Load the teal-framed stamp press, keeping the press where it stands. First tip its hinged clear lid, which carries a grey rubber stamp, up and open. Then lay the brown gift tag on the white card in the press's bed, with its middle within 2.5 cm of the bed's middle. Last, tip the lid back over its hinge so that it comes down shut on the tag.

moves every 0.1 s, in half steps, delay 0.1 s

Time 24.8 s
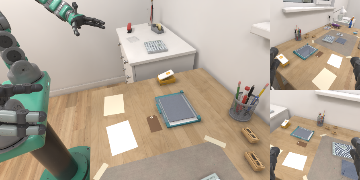C539 R444545303579543543553487416126t500425646i512574647m488574647e367471313 L434553445571528435433498426126t500575645i512426647m488426647e346484484

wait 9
Lt500499500i500501500m500501500
L506502494504504500500t500494500i500506500m500506500
L510504489507506500500t500488500i500512500m500512500
L513506487510508501500t500488500i500512500m500512500
L515508486512508500500t500490500i500511500m500511500
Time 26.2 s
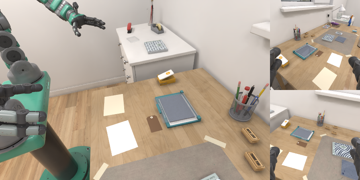C539 R444545304579543543553487416126t500425646i512574647m488574647e367471313 L436554443568530434430501428115t500567646i512435647m488435647e350483483

L517510485513508499500t500493500i500511500m500511500
L520510483514510501500t500495500i500511500m500511500
L528514476520514502500t500495500i500511500m500511500
L534518468523518500500t500494500i500511500m500511500
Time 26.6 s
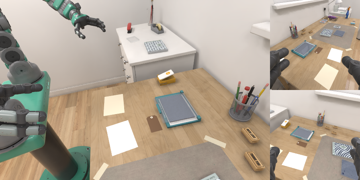C539 R444545304579543543553487416126t500425646i512574647m488574647e367471313 L439556440564536432426507434095t500558646i512446647m488446647e354482480

L537522461527520498500t500493500i500511500m500511500
L541524459529520498500t500492500i500511500m500511500
L541526459529520498500t500491500i500512500m500512500e560492438
L541526456527520495500t500491500i500511500m500511500e558498437
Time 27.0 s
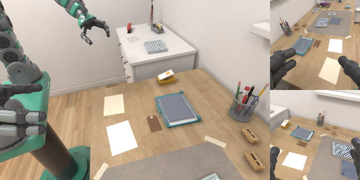C539 R444545304579543543553487416126t500425646i512574647m488574647e367471313 L448562431552552432415520451072t500550646i512460647m488460647e371480467

L545526454527520495500t500491500i500505500m500505500
L545532454529520494500t500491500i500504500m500504500
L546536453529520494500t500489500
L550536451528520492500t500497499i500504499m500504499
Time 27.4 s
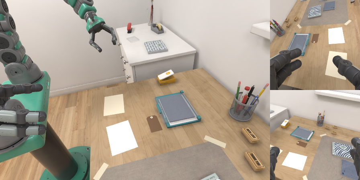C539 R444545304579543543553487416126t500425646i512574647m488574647e367471313 L458569421543565437410532471053t500539646i512468647m488468647e384481453

L553542444530518489500t500489498i500511498m500511498
L558548441531516486500t500496500i500501500m500501500
L559554439528514485500t500491498i500504499m500504499e547532420
L559558439527510483500t500501501i500495501m500495501e545538421
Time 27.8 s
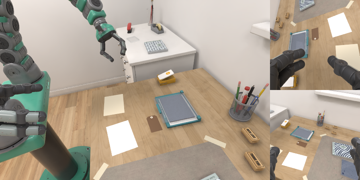C539 R444545304579543543553487416126t500425646i512574647m488574647e367471313 L468577410540574445410542491038t500530645i512475646m488475646e393485441

L560564438527508483500
L561564439527506483500t500503501
L557562440527504483500
L555564443526500482500
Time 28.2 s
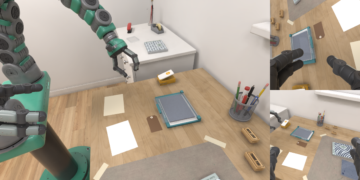C539 R444545304579543543553487416126t500425646i512574647m488574647e367471313 L483593394545580460416553510043t500531646i512470647m488470647e405497419

L554564446525498480500
L550562448524496481500
L541548459518494484500
L531534470514494484500
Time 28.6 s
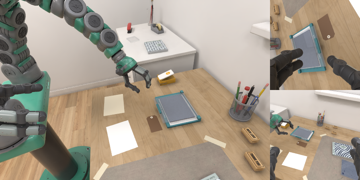C539 R444545304579543543553487416126t500425646i512574647m488574647e367471313 L494605383554580472422559519044t500531646i512470647m488470647e410506406

L524528481512496488500
L518524487508496493500
L510512494504496495500
L503502498
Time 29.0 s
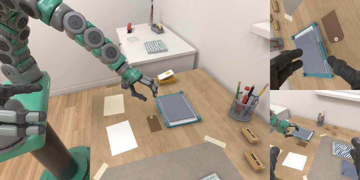C539 R444545304579543543553487416126t500425646i512574647m488574647e367471313 L499612378560577480426563522044t500531646i512470647m488470647e412514397

hold
hold
L509518504t500497500i500503500m500503500
L519536507t500495500i500505500m500505500e533524515
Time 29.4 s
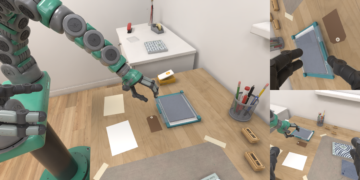C539 R444545303579543543553487416126t500425646i512574647m488574647e367471313 L500612378561577482427564522044t500531646i512470647m488470647e413515396

L524550509t500495500i500505500m500505500e539536514
L526554508t500495500i500505500m500505500e530550503
L526554505t500497499i500503499m500503499e520556495
L523552503t500488497i500509498m500509498e520554497
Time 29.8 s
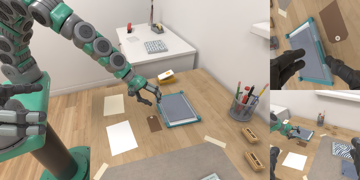C539 R444545304579543543553487416126t500425646i512574647m488574647e367471313 L505623380561577482426564522032t500525646i512476647m488476647e420525397

L515542502t500497499i500502499m500502499e514544501
L511528503t500491497i500507498m500507498e508530502
L510514501t500504502i500498501m500498501e509516504
L510504501e510506505
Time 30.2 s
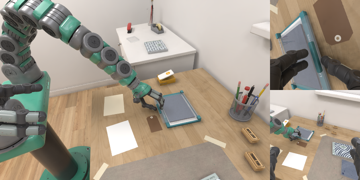C539 R444545303579543543553487416126t500425646i512574647m488574647e367471313 L508632380561577482426564522021t500519644i512480645m488480645e422532397

L507500500t500507503e508502505
Le503502501
Le500502500
Lt500502500e500502500
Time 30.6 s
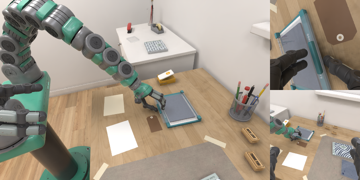C539 R444545304579543543553487416126t500425646i512574647m488574647e367471313 L509632380561577482426564522027t500523646i512479646m488479646e423532398

Le501500502
Le503500501
hold
Lt500501500
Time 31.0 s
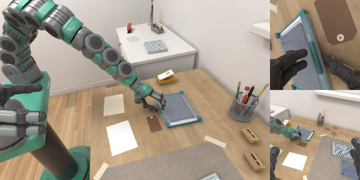C539 R444545303579543543553487416126t500425646i512574647m488574647e367471313 L509632380561577482426564522028t500524646i512479646m488479646e423532398

Lt500498500i500502500m500502500
Lt500495500i500504500m500504500
hold
L501500502t500500499i500504500m500504500
Lt500501499i500504500m500504500
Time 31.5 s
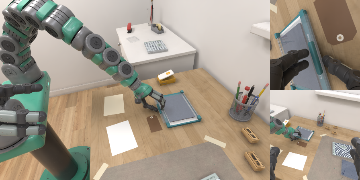C539 R444545303579543543553487416126t500425646i512574647m488574647e367471313 L509632380561577482426564522022t500523645i512483646m488483646e423532398

Li500504500m500504500
Li500505500m500504500
Li500499500m500504500
Lt500501500i500499500m500504500
Lm500505500
Lm500505500
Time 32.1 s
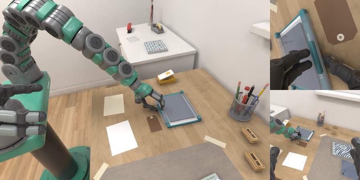C539 R444545303579543543553487416126t500425646i512574647m488574647e367471313 L509632380561577482426564522021t500524645i512483647m488488646e423532398

Lm500505500
Lm500505500
Lt500499500i500502499m500501500
Lt500495499i500505498m500502498
Lt500494499m500503498
L500498500i500505499
L503490501t500495499i500506499m500504499e503488505
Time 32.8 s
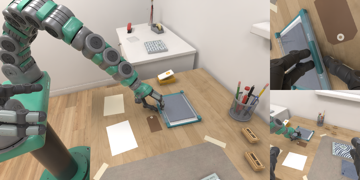C539 R444545303579543543553487416126t500425646i512574647m488574647e367471313 L509632380561577482426564522016t500522645i512484646m488493646e423532398

L504478502t500493498i500507498e506476510
L504466502t500492498i500507498m500504499e507466515
L507458500t500491497e501466513
L514452501i500508497
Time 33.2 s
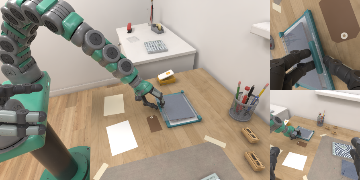C539 R444545303579543543553487416126t500425646i512574647m488574647e367471313 L510628381561577481426564522015t500522645i512485647m488496645e425528400

L518448503m500504498
L519454505
R500500500 L516466504
L510482501
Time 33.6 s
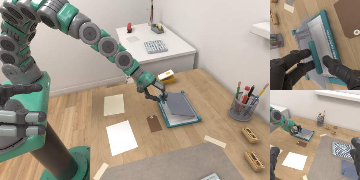C539 R444545303579543543553487416126t500425646i512574647m488574647e367471313 L514616381561577482426564522013t500521645i512485647m488496646e422523401

hold
hold
Rt500503500i500498500m500498500 L505490504494498501500t500495498i500506498
R501500502t500508500i500492500m500492500 L514480508488496503500t500498500i500502500m500501500
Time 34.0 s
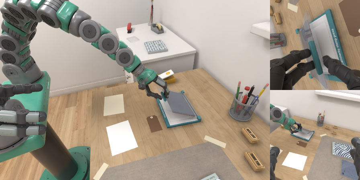C539 R444545304579543543553487416126t500425646i512574647m488574647e367471313 L515615381561577482426564522013t500521645i512485646m488496645e422523402

R508504505497496502500t500512500i500488500m500488500 L519474512482494504500t500501500i500499500m500499500
R518508510493494504500t500511500i500489500m500489500 L523472514478490506500t500502500i500498500m500498500
R523510514491492505500t500508499i500490499m500490499 L525472515476488507500t500502500i500497500m500498500
R527514517489490505500t500506500i500489500m500489500 L525472515475486508500t500502500i500496500m500497500
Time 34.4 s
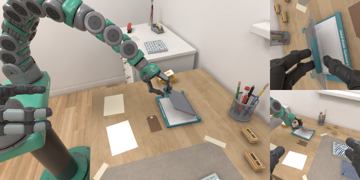C539 R446546305577546544555486418109t500436646i512562647m488562647e369471314 L518610383560576475423564509015t500522645i512485646m488495646e426520409

R536520520485486507500t500505500i500489500m500489500 L527472517473484509500t500505500i500493500m500492500
R544526527483482510500t500506500i500488500m500488500 L529474517472482508500t500511500i500490500m500483501
R550532535478480511500t500507500i500489497m500489497e566498523 L532474518470482509500t500511500m500481501
R550538540477480512500t500508500i500489492m500489492 L529478517470484509500t500509500
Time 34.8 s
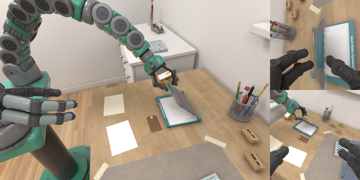C539 R454551309569555547565481426089t500444646i512550647m488550647e377471315 L524604387559574467419558487029t500529645i512478646m488488646e430518418

R549546543477480512500t500508500i500488486m500488486 L528482518470484509500t500505500
R549554545477478512500t500509498i500490487m500490487 L528486518470482509500
R544560553475476513500t500509494i500496493m500496493 L529488517470482509500t500499500
R541566557475478513500t500509490i500498496m500498496e575520555 L528488516470484509500t500498500
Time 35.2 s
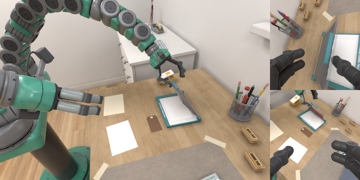C539 R465561319555569547578476443064t500453645i512534634m488534634e393472321 L530600390558570459419547464048t500539645i512473647m488474647e435519427

R541572559475478513500t500510487 L528488516470484509500t500497500
R541574559475476513500t500504494 L527492514472484508500t500496500
R543572556475476513500t500502496 L527496514472484508500t500495500
R542570554477478512500t500502497 L524500513474484507500
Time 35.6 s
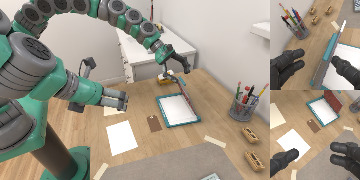C539 R473578332539582542590476463050t500465633i512532631m488532631e410477332 L537597394560564451422531445047t500537645i512473647m488473647e440523434

R543572551476478510500t500503499i500499500m500499500e574544575 L524502513474486507500t500496500
R542570549474478511500t500504501i500496499m500496499e571550583 L523502512476486507500
R543572551475478513500t500501499i500501500m500501500e569554580 L524500513478486506500
R547572551477478512500i500501500m500501500e567560576 L524498509478488506500
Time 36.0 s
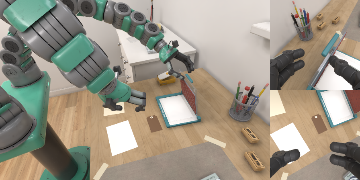C539 R483594343524592531597480484047t500467632i512531630m488531630e427487348 L542597396562558447428514432043t500533646i512473647m488473647e443527440

R545572547477478512500t500499497e562566575 L526500508480488505500t500501500
R545572547477478512500e555570572 L526502508480488505500t500501500
R544568546478478511500e548572564 L527506507483490506500
R542564542479480508500 L529508506484492505500
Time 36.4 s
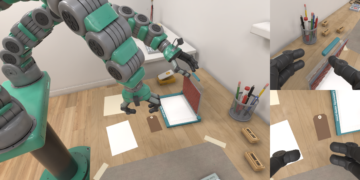C539 R494612355508599515599491507047t500467630i512532630m488532630e445506368 L548597398565552444435498424043t500533646i512473647m488473647e447534443

R533552531485484507500 L532506506483492503500
R523540523489488505500 L532504506486492504500t500498500
R519526516492492502500 L529508506490494503500t500497500
R513522511495494503500e521512499 L526506505496496500500t500496500
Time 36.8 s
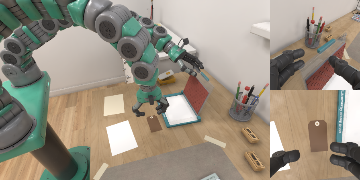C539 R500623362502600503598498520047t500467629i512532630m488532630e450516374 L555599400566548442440487421043t500533646i512473647m488473647e451542445

R508512505e516500495 L515502502497498499500t500496500
hold
R502498499499500498500
hold
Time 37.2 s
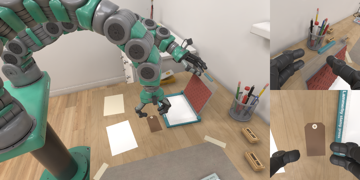C539 R501625363500600502598499521047t500467629i512532630m488532630e452516373 L558599400566547442441486421039t500529646i512473647m488473647e452544445

R500502500
R502516499
R502532499
R500540500
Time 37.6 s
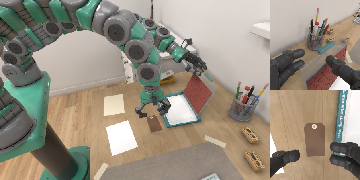C539 R502628363501600502598499521047t500467629i512532630m488532630e454519374 L558599400566547442441486421038t500528646i512473647m488473647e452544445

R500540500
R499536498
R499532498
R500524500
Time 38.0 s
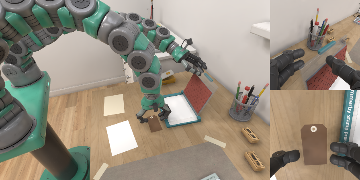C539 R502635363500600502598499521047t500467629i512532630m488532630e456523373 L558599400566547442441486421038t500528646i512473647m488473647e452544445

R500516500
R500510500
R498510501
R497510499
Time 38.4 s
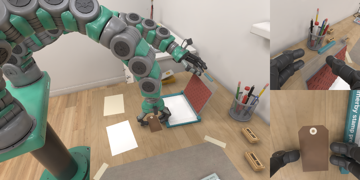C539 R502639363502600502598498521047t500467629i512531630m488531629e457525373 L558599400566547442441486421038t500528646i512473647m488473647e452544445

Rm500501502
Rm500501502
Rm500501503
Rt500502500i500498501m500498502
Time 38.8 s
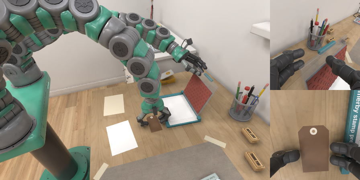C539 R502639363503600502598497521047t500467629i512532630m488531630e456525374 L558599400566547442441486421038t500528646i512473647m488473647e452544445

R500506500t500504500i500495500m500496501
R500502500i500495500
Rt500506500i500495500m500496501
Rt500505500i500495500m500496501
Ri500495500m500496501
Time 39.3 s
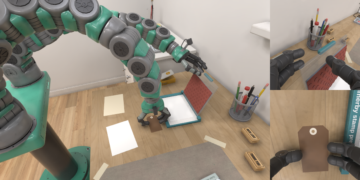C539 R502639363502600502598498521036t500473629i512526630m488526630e457525374 L558599400566547442441486421038t500528646i512473647m488473647e452544445

Rt500503500i500495500m500496500
Ri500495500m500495500
Rt500502500i500495500
Rt500503500i500495500m500495500
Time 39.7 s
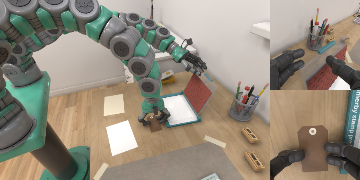C539 R502639363502600502598498521030t500476630i512521630m488525631e457525373 L558599400566547442441486421038t500528646i512473647m488473647e452544445

Rt500503500i500495500m500495500
Rt500503500i500495500m500495500
Rt500503500i500495500m500495500
R499500498t500504500i500495500m500495500
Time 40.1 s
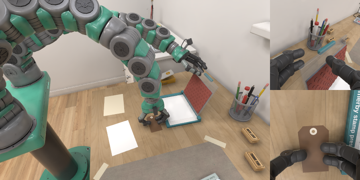C539 R502639363501600502598498521021t500479630i512516630m488519630e457525374 L558599400566547442441486421038t500528646i512473647m488473647e452544445

Rt500504500i500495500m500495500
R500496500t500504500i500495500m500495500
Rt500504500i500495500m500495500
R498496501t500504499i500495500m500495500
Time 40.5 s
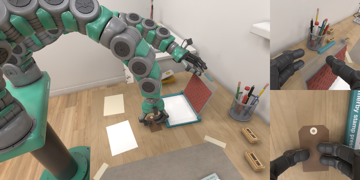C539 R502639363501600502598499521012t500483630i512510630m488514630e457525373 L558599400566547442441486421038t500528646i512473647m488473647e452544445

R500494500t500504499i500495500m500495500
R500490500t500504500m500495500
R500486500t500504500m500495500
R500480500t500504500m500495500
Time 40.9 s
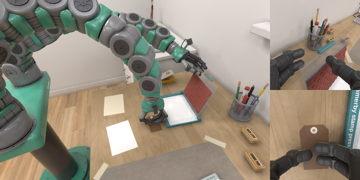C539 R501637363501600502598499521001t500488629i512505630m488507631e456523373 L558599400566547442441486421038t500528646i512473647m488473647e452544445

R500472500t500505500
R500474500t500505500
R500486500t500500499i500499500
Rt500499500m500499500
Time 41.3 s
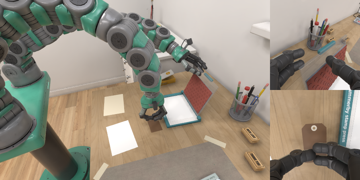C539 R501632363501600502598499521000t500493629i512504630m488504631e455520373 L558599400566547442441486421038t500528646i512473647m488473647e452544445

Rt500499500
hold
Rt500499500i500501500m500501500
Rt500491501i500510501m500510501
R500498500t500481501i500520501m500520501
Rt500477500i500523500m500523500
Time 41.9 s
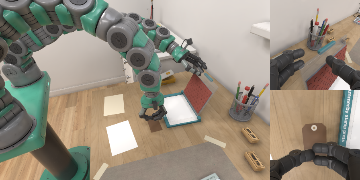C539 R501632363501600502598499521004t500487630i512508631m488508631e455520373 L558599400566547442441486421038t500528646i512473647m488473647e452544445

R500498500
R500498500i500513499m500513499
R500496500
hold
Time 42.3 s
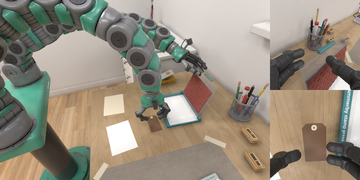C539 R501631363501600502598499521042t500468630i512528631m488528631e455520373 L558599400566547442441486421038t500528646i512473647m488473647e452544445

R500498500
hold
R500498500
hold
R500498500
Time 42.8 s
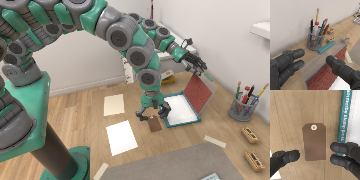C539 R502630363501600502598499521048t500467630i512532630m488532631e454519373 L558599400566547442441486421038t500528646i512473647m488473647e452544445

R500496500
hold
R500498500
hold
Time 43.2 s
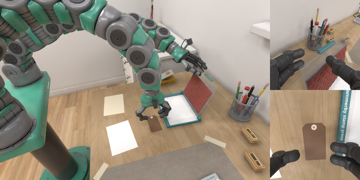C539 R502630363501600502598499521048t500467630i512532630m488532630e454519373 L558599400566547442441486421038t500528646i512473647m488473647e452544445

hold
R500516500
R498534501
R498536501
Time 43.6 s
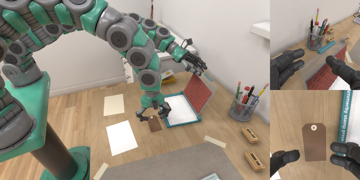C539 R502632363501600502598499521048t500467630i512532630m488532630e455520373 L558599400566547442441486421038t500528646i512473647m488473647e452544445

R500530500e505526501
R502522499e504522502
R502516499
R500512500500500500500
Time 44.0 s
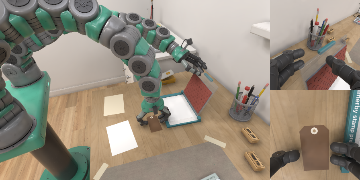C539 R501638363500600502598499521048t500467630i512532630m488532630e456525373 L558599400566547442441486421038t500528646i512473647m488473647e452544445

R500510500
hold
Ri500500501m500501502
R497508499
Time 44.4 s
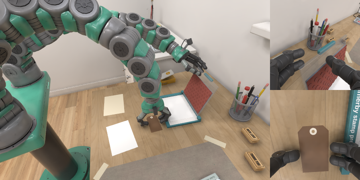C539 R502639363502600502598498521047t500467630i512531630m488531629e456525374 L558599400566547442441486421038t500528646i512473647m488473647e452544445

Rm500502503
Rt500502500i500498501m500499502
R497506499t500505500i500495500m500496501
R497504499
Rt500505500i500495500m500496501
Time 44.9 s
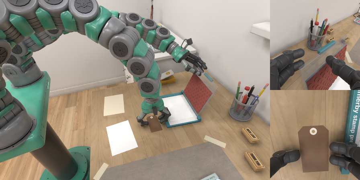C539 R502639363502600502598497521044t500468630i512530631m488530630e456525374 L558599400566547442441486421038t500528646i512473647m488473647e452544445

Rt500505500i500495500m500496501
Ri500495500m500496501
Rt500503500i500495500m500495500
R497504499t500502500i500495500m500495500
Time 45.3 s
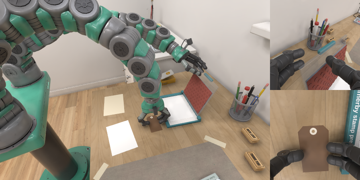C539 R502639363502600502598498521033t500475630i512524630m488526631e456525374 L558599400566547442441486421038t500528646i512473647m488473647e452544445

Rt500502500i500495500m500495500
Rt500503500i500495500m500495500
Rt500503500i500495500m500495500
R498504501t500503500i500495500m500495500
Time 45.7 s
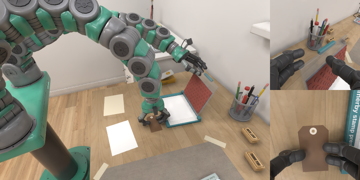C539 R502639363502600502598498521027t500477630i512519630m488523631e456525374 L558599400566547442441486421038t500528646i512473647m488473647e452544445

R498500501t500503500i500495500m500495500
Rt500503499i500495500m500495500
R500498500t500504499i500495500m500495500
R500496500t500504500i500495500m500495500
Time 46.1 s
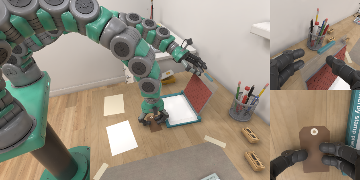C539 R501639363501600502598499521017t500481630i512513631m488516630e457525373 L558599400566547442441486421038t500528646i512473647m488473647e452544445

Rt500504500i500495500m500495500
R502494499t500504500i500495500m500495500
R502492499t500504500i500495500m500495500
R500488500t500504500i500496500m500495500
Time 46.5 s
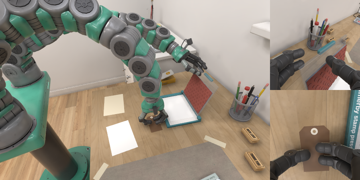C539 R501638363500600502598499521007t500485630i512507631m488511631e456525373 L558599400566547442441486421038t500528646i512473647m488473647e452544445

R500482500t500505500m500495500
R500476500t500505500m500495500
R500472500t500505500
R500480500t500505500
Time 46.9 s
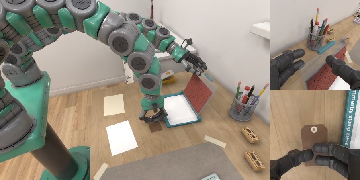C539 R501634363501600502598499521000t500490630i512504631m488506631e455522374 L558599400566547442441486421038t500528646i512473647m488473647e452544445

Rt500500499
Rt500500499
Ri500499499
Ri500499500
Rt500495501i500505501m500505501
R500498500t500485501i500518501m500517501
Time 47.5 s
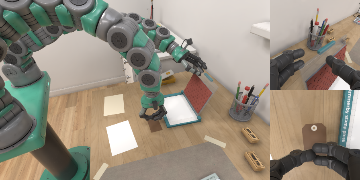C539 R501632363500600502598499521000t500492629i512504630m488504631e455520373 L558599400566547442441486421038t500528646i512473647m488473647e452544445

Rt500477502i500525500m500525500
Rt500479500i500519499m500519499
Rt500487499i500515499m500515499
hold
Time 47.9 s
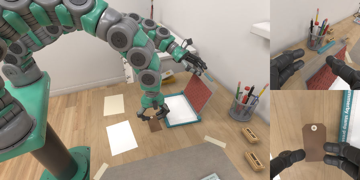C539 R502631363500600502598499521038t500470631i512526631m488526631e455520373 L558599400566547442441486421038t500528646i512473647m488473647e452544445

hold
Ri500502500
hold
R500498500
hold
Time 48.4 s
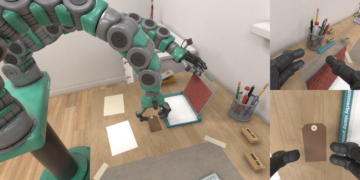C539 R502631363500600502598499521048t500467629i512532630m488532631e455520373 L558599400566547442441486421038t500528646i512473647m488473647e452544445

R500498500
R500498500
R500498500
R500498500
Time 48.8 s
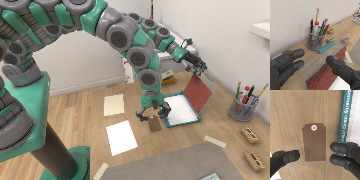C539 R502631363500600502598499521048t500467629i512532630m488532631e454520373 L558599400566547442441486421038t500528646i512473647m488473647e452544445

R500498500
R500498500
R500496500
hold
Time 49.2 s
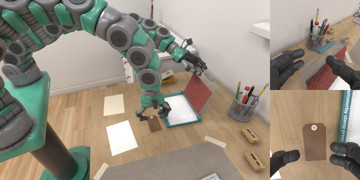C539 R501630363500600502598499521048t500467629i512532630m488532631e454520373 L558599400566547442441486421038t500528646i512473647m488473647e452544445

R500498500
R500498500
hold
R500498500
hold
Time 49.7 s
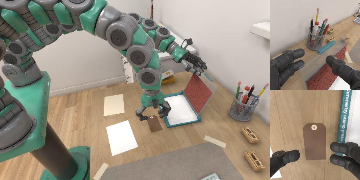C539 R501630363500600502598499521048t500467629i512532630m488532631e454519373 L558599400566547442441486421038t500528646i512473647m488473647e452544445

hold
R500518500
R500534500
R498536501
R500530500
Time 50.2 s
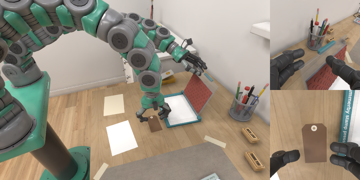C539 R501634363500600502598500521048t500467629i512532630m488532631e456523373 L558599400566547442441486421038t500528646i512473647m488473647e452544445

R500522500
R500516500
R500512500
R500510500
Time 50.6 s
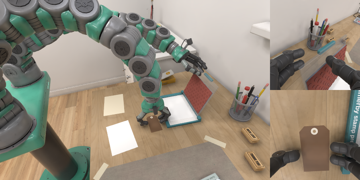C539 R502639363501600502598499521047t500467629i512532630m488531630e457525373 L558599400566547442441486421038t500528646i512473647m488473647e452544445

hold
hold
R499506498t500502500i500498501m500499502
R499504498t500504500i500496500m500496501
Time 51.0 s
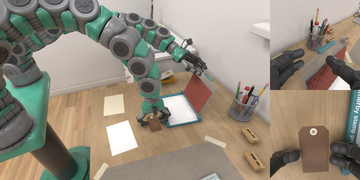C539 R502639363502600502598498521047t500467629i512531630m488531629e457525374 L558599400566547442441486421038t500528646i512473647m488473647e452544445

Rt500504500i500495500
Rt500506500i500495500m500496501
Rt500505500i500495500m500496501
R497504499t500504500i500495500m500496501
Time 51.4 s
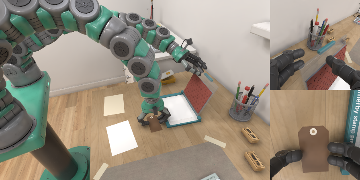C539 R502639363502600502598498521037t500473630i512527630m488527630e457525373 L558599400566547442441486421038t500528646i512473647m488473647e452544445

Rt500503500i500495500m500496500
Ri500495500m500495500
Rt500502500i500495500
Rt500503500i500495500
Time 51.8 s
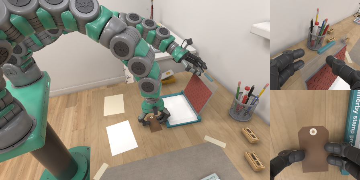C539 R502639363502600502598498521031t500476630i512522630m488526631e457525374 L558599400566547442441486421038t500528646i512473647m488473647e452544445

R496504498t500503500i500495500m500495500
Rt500503500i500495500m500495500
R499502498t500503499i500495500m500495500
R500498500t500503499i500495500m500495500
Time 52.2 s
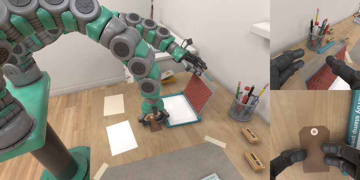C539 R501639363501600502598499521022t500479630i512516630m488521630e457525373 L558599400566547442441486421038t500528646i512473647m488473647e452544445

R500496500t500503500i500495500m500495500
R500496500t500503500i500495500m500495500
R500494500t500504500i500495500m500495500
R500492500t500504500i500495500m500495500
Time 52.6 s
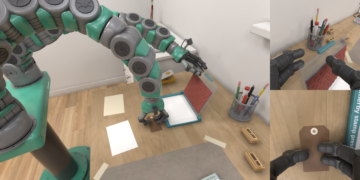C539 R501639363500600502598499521013t500482629i512510630m488515630e457525373 L558599400566547442441486421038t500528646i512473647m488473647e452544445

R500488500t500504500i500495500m500495500
R500484500t500504500i500496500m500495500
R500476500t500504500m500495500
R500470500t500505500m500495500
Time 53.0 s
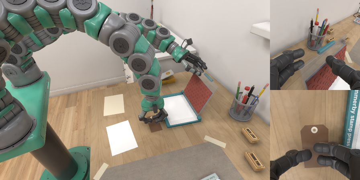C539 R501634363500600502598499521002t500487630i512505630m488509630e456522373 L558599400566547442441486421038t500528646i512473647m488473647e452544445

R500480500t500505500m500495500
R500494500t500505500
Rt500502500m500499500
Ri500499500
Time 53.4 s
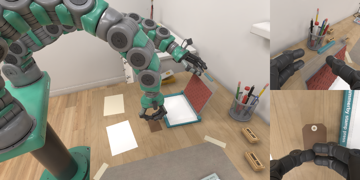C539 R501632363500600502598499521000t500492630i512504630m488505631e455520373 L558599400566547442441486421038t500528646i512473647m488473647e452544445

Rm500499500
R500500500t500495500i500504500m500504500
R500498500t500485502i500516501m500516501
Rt500477500i500521500m500519500
Rt500479501i500523500m500522500
Ri500516500m500516500
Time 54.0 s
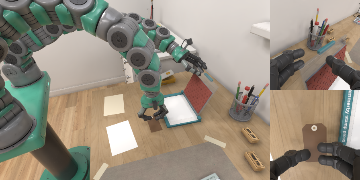C539 R501632363500600502598499521026t500476631i512519631m488519631e455520373 L558599400566547442441486421038t500528646i512473647m488473647e452544445

Rm500510500
Ri500504500
hold
Rt500500499
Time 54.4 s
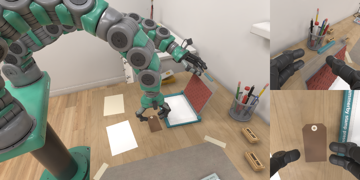C539 R501632363500600502598499521047t500467631i512531631m488531631e455520373 L558599400566547442441486421038t500528646i512473647m488473647e452544445

R500498500
hold
R500498500t500500499
R500498500
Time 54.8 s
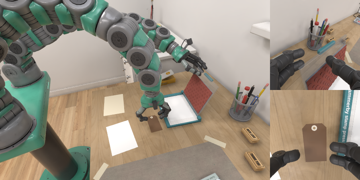C539 R501631363500600502598499521047t500467630i512531631m488532631e455520373 L558599400566547442441486421038t500528646i512473647m488473647e452544445

R500498500
R500498500
R500498500
R500498500
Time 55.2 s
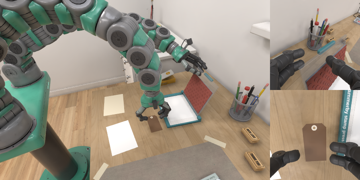C539 R501631363500600502598499521047t500467629i512531631m488532631e455519373 L558599400566547442441486421038t500528646i512473647m488473647e452544445

R500496500
hold
R500498500
R500498500
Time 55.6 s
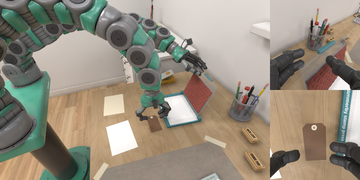C539 R501630363500600502598499521047t500467629i512531631m488532631e454519373 L558599400566547442441486421038t500528646i512473647m488473647e452544445

R500498500
hold
hold
R497506499t500497505i500505506m500505506
R495510499t500496506
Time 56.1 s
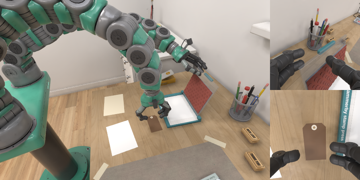C539 R501630363500600502598499521048t500467629i512532631m488532631e454519373 L558599400566547442441486421038t500528646i512473647m488473647e452544445

R492512498e495512508
R492512498
R496508498
hold
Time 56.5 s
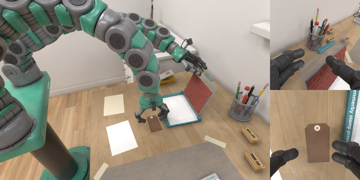C539 R500633363500600502598499521056t500463636i512537637m488537637e454521374 L558599400566547442441486421038t500528646i512473647m488473647e452544445

R500500500
Rt500499500
R500502500
R500512500
R501520502
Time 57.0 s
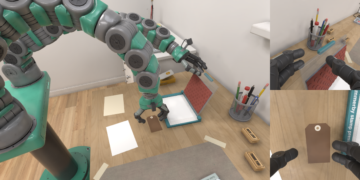C539 R500633363500600502598499521057t500462636i512537637m488537637e454521374 L558599400566547442441486421038t500528646i512473647m488473647e452544445

R501522502
R500518500
R500512500
R497508499
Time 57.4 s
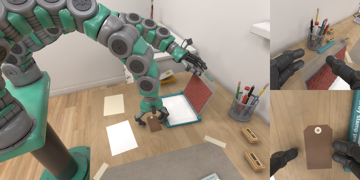C539 R500638363500600502598499521057t500462636i512537637m488537637e456524374 L558599400566547442441486421038t500528646i512473647m488473647e452544445

R495504499t500500501
R492504498
R486504497
R482504497t500497502
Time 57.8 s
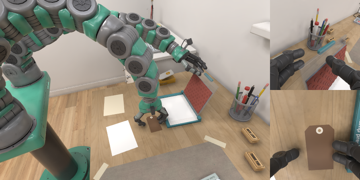C539 R498638362500600501598499521055t500465635i512537637m488537637e455523375 L558599400566547442441486421038t500528646i512473647m488473647e452544445

R482504497t500496502
R482504497t500495502m500500501
R486504497t500494502
R490502499t500494502
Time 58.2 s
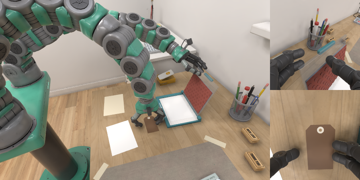C539 R495638362500600502598499521055t500465636i512537637m488537637e454523375 L558599400566547442441486421038t500528646i512473647m488473647e452544445

R496498500t500494502m500499500
R500492500
hold
Rt500501499
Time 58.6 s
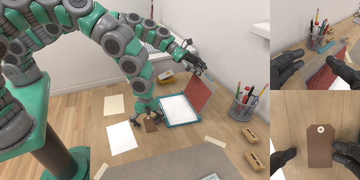C539 R495637362500600501598499521061t500459638i512537637m488537637e453521376 L558599400566547442441486421038t500528646i512473647m488473647e452544445

Rt500503499
Rt500503499
R501498502t500504497i500497496m500497496
R505492501t500506493i500495494m500495493
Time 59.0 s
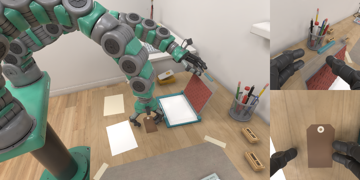C539 R495637362500600502598499521058t500461637i512536637m488537637e453521376 L558599400566547442441486421038t500528646i512473647m488473647e452544445

R510488501
R510490501
R508494502t500502502i500498500m500498500
Rt500498503i500500499m500500499
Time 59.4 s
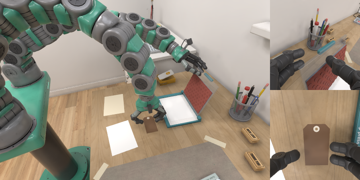C539 R497634362500600501598499521048t500467630i512531631m488532631e453521375 L558599400566547442441486421038t500528646i512473647m488473647e452544445

Rt500501500m500499500
Rt500500498m500501500
Ri500501500
hold
R500508500500504500500t500500499
R500516500500506500500
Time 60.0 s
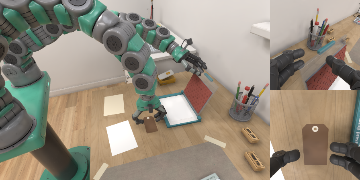C539 R497634362500600502598499521048t500467630i512532630m488532631e453521375 L558599400566547442441486421038t500528646i512473647m488473647e452544445

R500518500500504500500
R500516500
R500512500500502500500
R500510500
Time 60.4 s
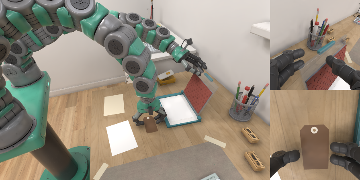C539 R497638362500600502598499518047t500467629i512532630m488532631e455523375 L558599400566547442441486421038t500528646i512473647m488473647e452544445

R500508500
R500508500
hold
hold
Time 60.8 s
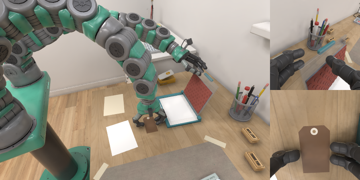C539 R497640362500600502598499518047t500467629i512532630m488532630e455524375 L558599400566547442441486421038t500528646i512473647m488473647e452544445

Rt500502500i500497500m500498500
Rt500504500i500495500m500495500
hold
Rt500506500i500495500m500495500
Rt500502500i500499500m500500501
hold
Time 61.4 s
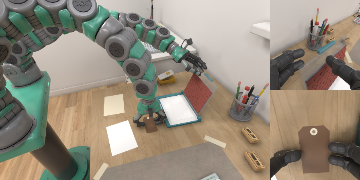C539 R497640362500600502598499518043t500469630i512529631m488529631e455524375 L558599400566547442441486421038t500528646i512473647m488473647e452544445

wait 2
R500502500
R500500500
hold
R500500500m500500499
R500498500
R500496500
R500494500
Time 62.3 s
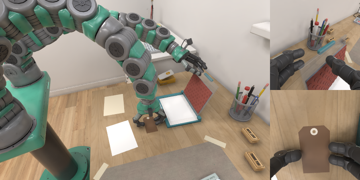C539 R497639362501600501598499518043t500470630i512529631m488530630e455524375 L558599400566547442441486421038t500528646i512473647m488473647e452544445

R500492500m500499500
R500488500
R500482500
R500476500
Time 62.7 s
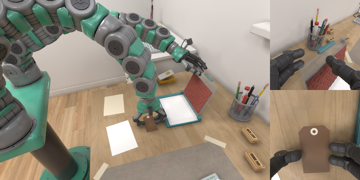C539 R497637362501600501598499518042t500470630i512530631m488529630e454522375 L558599400566547442441486421038t500528646i512473647m488473647e452544445

R500472500e485488507
R500482500
R502492499
R501498502
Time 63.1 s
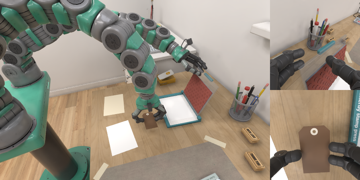C539 R497633362500600501598499518042t500470630i512530631m488529630e452520376 L558599400566547442441486421038t500528646i512473647m488473647e452544445

hold
hold
hold
R521486515501498495500
R543472532501498490500
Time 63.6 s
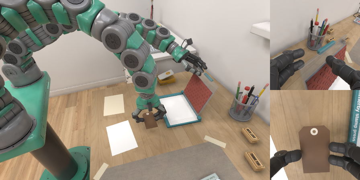C539 R497632363501600502598499518042t500470630i512530631m488529630e452520376 L558599400566547442441486421038t500528646i512473647m488473647e452544445

R563468546502496485500
R573472554502496480500
R578484558504496479500
R578498558504494479500
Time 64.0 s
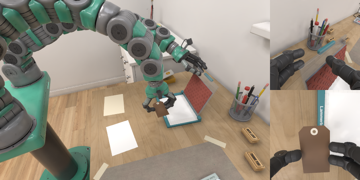C539 R512625374513599503597487521042t500470630i512530631m488529630e452518378 L558599400566547442441486421038t500528646i512473647m488473647e452544445

R568518543502496485500
R557530528502498492500
R541536513
R525536506
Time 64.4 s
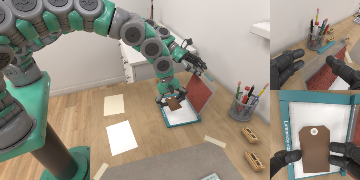C539 R526629382521598504595479523042t500470630i512530631m488529630e459524377 L558599400567547442441486421038t500528646i512473647m488473647e452544445

R512530500
R507520500501500497500
R503512501
hold
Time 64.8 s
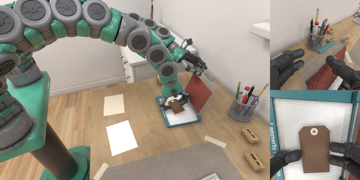C539 R529635382522597505595477523042t500470630i512530631m488529630e463529375 L558599400566547442441486421038t500528646i512473647m488473647e452544445

hold
hold
R499500498t500501500i500499500
R499496498t500501500i500499500
R496480500t500499500i500501500m500501500
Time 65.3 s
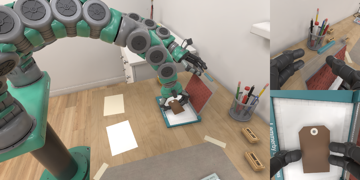C539 R529635382522597505595477523042t500470630i512530631m488529630e463529375 L558599400566547442441486421038t500528646i512473647m488473647e452544445

R488464500t500498500i500502500m500502500
R471450494t500497500i500503501m500503501
R453440489t500497501m500503501
R447430478501502497500
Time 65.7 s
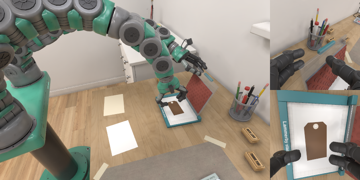C539 R524626381523597505595477522046t500468630i512532631m488531630e458523377 L558599400566547442441486421038t500528646i512473647m488473647e452544445

R450424460501504495500i500501500
R459426441500506488500
R471430426501506483500
R486438415502508480500
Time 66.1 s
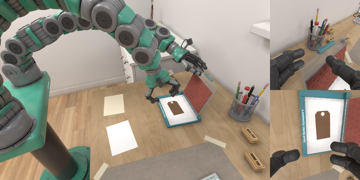C539 R515610371530595506593469519049t500466631i512533632m488532631e445508379 L558599400566547442441486421038t500528646i512473647m488473647e452544445

R493448411503510477500
R500464418501510478500
R504472434500508481500
R506480447501506486500
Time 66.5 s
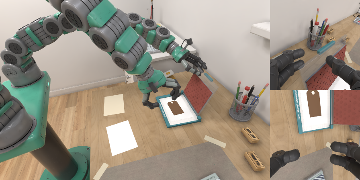C539 R514599352547588507587453511049t500466631i512533632m488532631e438493360 L558599400566547442441486421038t500528646i512473647m488473647e452544445

R506488459500506488500
R506492464499506491500
R504492472500504493500
R503494482
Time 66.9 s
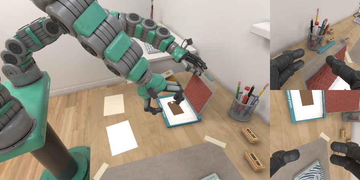C539 R515597345553585506584447508049t500466631i512533632m488532631e437491351 L558599400566547442441486421038t500528646i512473647m488473647e452544445

hold
hold
hold
R501500486499502498500 L488496500502500499500
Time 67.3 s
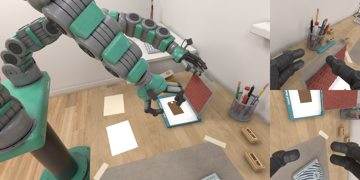C539 R515596343554584505584446508049t500466631i512533632m488532631e436490348 L558599400566547442441486421038t500528646i512473647m488473647e452544445

R499500468499504498500 L475494497
R498500462500504500500 L468492494503502498500
R498500459500504500500 L468490494508504498500
R498500462500506500500 L469498491512506497500
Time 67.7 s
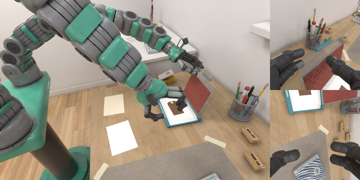C539 R515596335554584504584445506049t500466631i512533632m488532631e436490342 L552598399567548443440490421038t500528646i512473647m488473647e448537444

R499500463 L471496492514510496500
R498500466500504500500 L476494496517510497500
R498500471 L479498496518510496500
R500500484 L480500494518512496500
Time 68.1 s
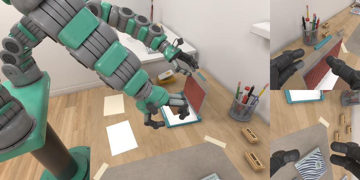C539 R515596329554584502584445503049t500466631i512533632m488532631e436490338 L547597398565551444435500424038t500528646i512473647m488473647e446532443

L481500493520512495500
R499500498 L480498491522512494500
L478496490522512494500
L478496490524514493500
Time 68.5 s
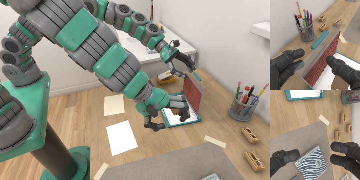C539 R515596327554584502584445503049t500466631i512533632m488532631e436490336 L542597396562557447428514432038t500528646i512473647m488473647e444528440

L476500487526516493500
L473502486526516493500
L472504484528516492500
L471508483530518491500
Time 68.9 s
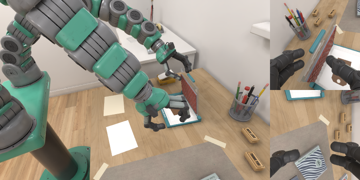C539 R515596327554584502584445503049t500466631i512533632m488532631e436490336 L537597394560563451423531445038t500528646i512473647m488473647e440523435

L471508483530518491500
L471508483530518491500
L471510483530516491500
L472514482530516491500
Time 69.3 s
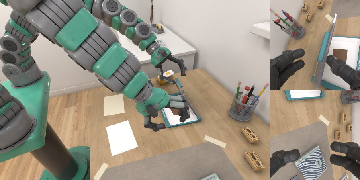C539 R515596327554584502584445503049t500466631i512533632m488532631e436490336 L530599390559569459419547465038t500529646i512473647m488473647e436519428

L473518483530518491500
L472520482530518491500t500499500
L472520482530516491500
L474520481530518491500
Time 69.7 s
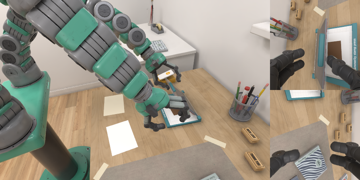C539 R515596327554584502584445503049t500466631i512533632m488532631e436490336 L524603386559574467420559488039t500529646i512473647m488473647e431518419

L477524481530518491500
L474532481530516491500
L469542479530516491500
L466558483524512493500t500498499
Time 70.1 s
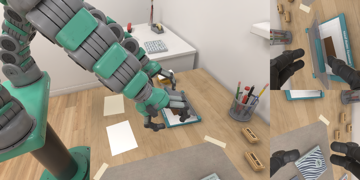C539 R515596327554584502584445503049t500466631i512533632m488532631e436490336 L518611382561576477425565515039t500529646i512473647m488473647e425520406

L469570488516508495500e490538464
L476566491509504499500
L486556499
R500500500 L491546501
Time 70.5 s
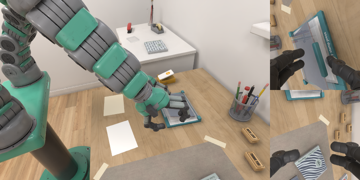C539 R515596327555584502584445503049t500466631i512533632m488532631e436490336 L513625380562576481427565523038t500528645i512473647m488473647e424528400

L494536501
L493522500
L490512499
L485504498
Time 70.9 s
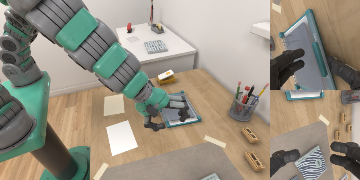C539 R515596327555584502584445503049t500466631i512533632m488532631e436490336 L511630380562576481427565523038t500528645i512473647m488473647e424532399

L479500496t500499500e478502487
L486498499e486498492
Le496498498
Lt500501500
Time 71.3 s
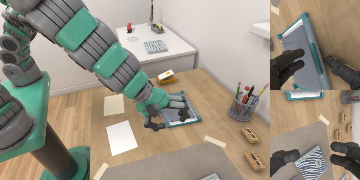C539 R515596327554584502584445503049t500466631i512533632m488532631e436490336 L508630380562576481427564523037t500527645i512473647m488473647e420533397

hold
Rt500498502i500503503m500503504 L497496499t500504500i500497500m500497500
Rt500494508i500504509m500507511 L488478500t500509500i500491500m500492500
Rt500488514i500508513m500509514 L478456499t500514500i500486500m500486500
Rt500489512i500506510m500507510 L472440503
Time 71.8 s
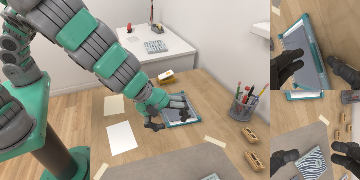C539 R515596327554584502584445503057t500463636i512537638m488537638e436490336 L506627380562576481427565523047t500533645i512468647m488469647e416530395

Ri500506506m500506506 L471432506
Ri500506503m500505503 L470426511
L471428518
L478438518
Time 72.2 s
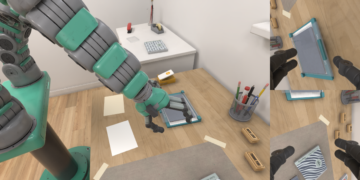C539 R515596327554584502584446503075t500453646i512545646m488546647e436490336 L500612382562576481427565523066t500542645i512459647m488459647e406518394

L482456513
Rt500499500 L488464512
L493472511
L495486508
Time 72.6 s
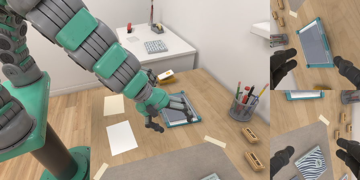C539 R515596327554584502584445503077t500453646i512547647m488547647e436490336 L497602385562576481427565523066t500542645i512459647m488459647e402511395

hold
L500500500
hold
hold
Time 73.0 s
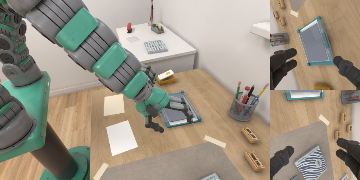C539 R515596327555584502584445503078t500452646i512547647m488547647e436490336 L496600385562576481427564523066t500542645i512459647m488459647e401511395

hold
hold
hold
hold
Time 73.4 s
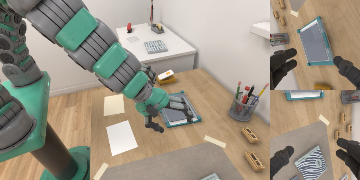C539 R515596327555584502584445503078t500452646i512547647m488547647e436490336 L496600385561577481427564523066t500542645i512459647m488459647e401511395

hold
hold
hold
hold
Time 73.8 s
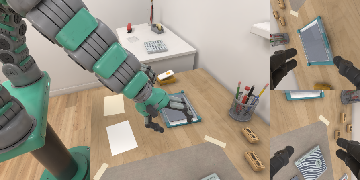C539 R515596327555584502584445503078t500452646i512547647m488547647e436490336 L496601385561577481427564523066t500542645i512459647m488459647e401511395

done
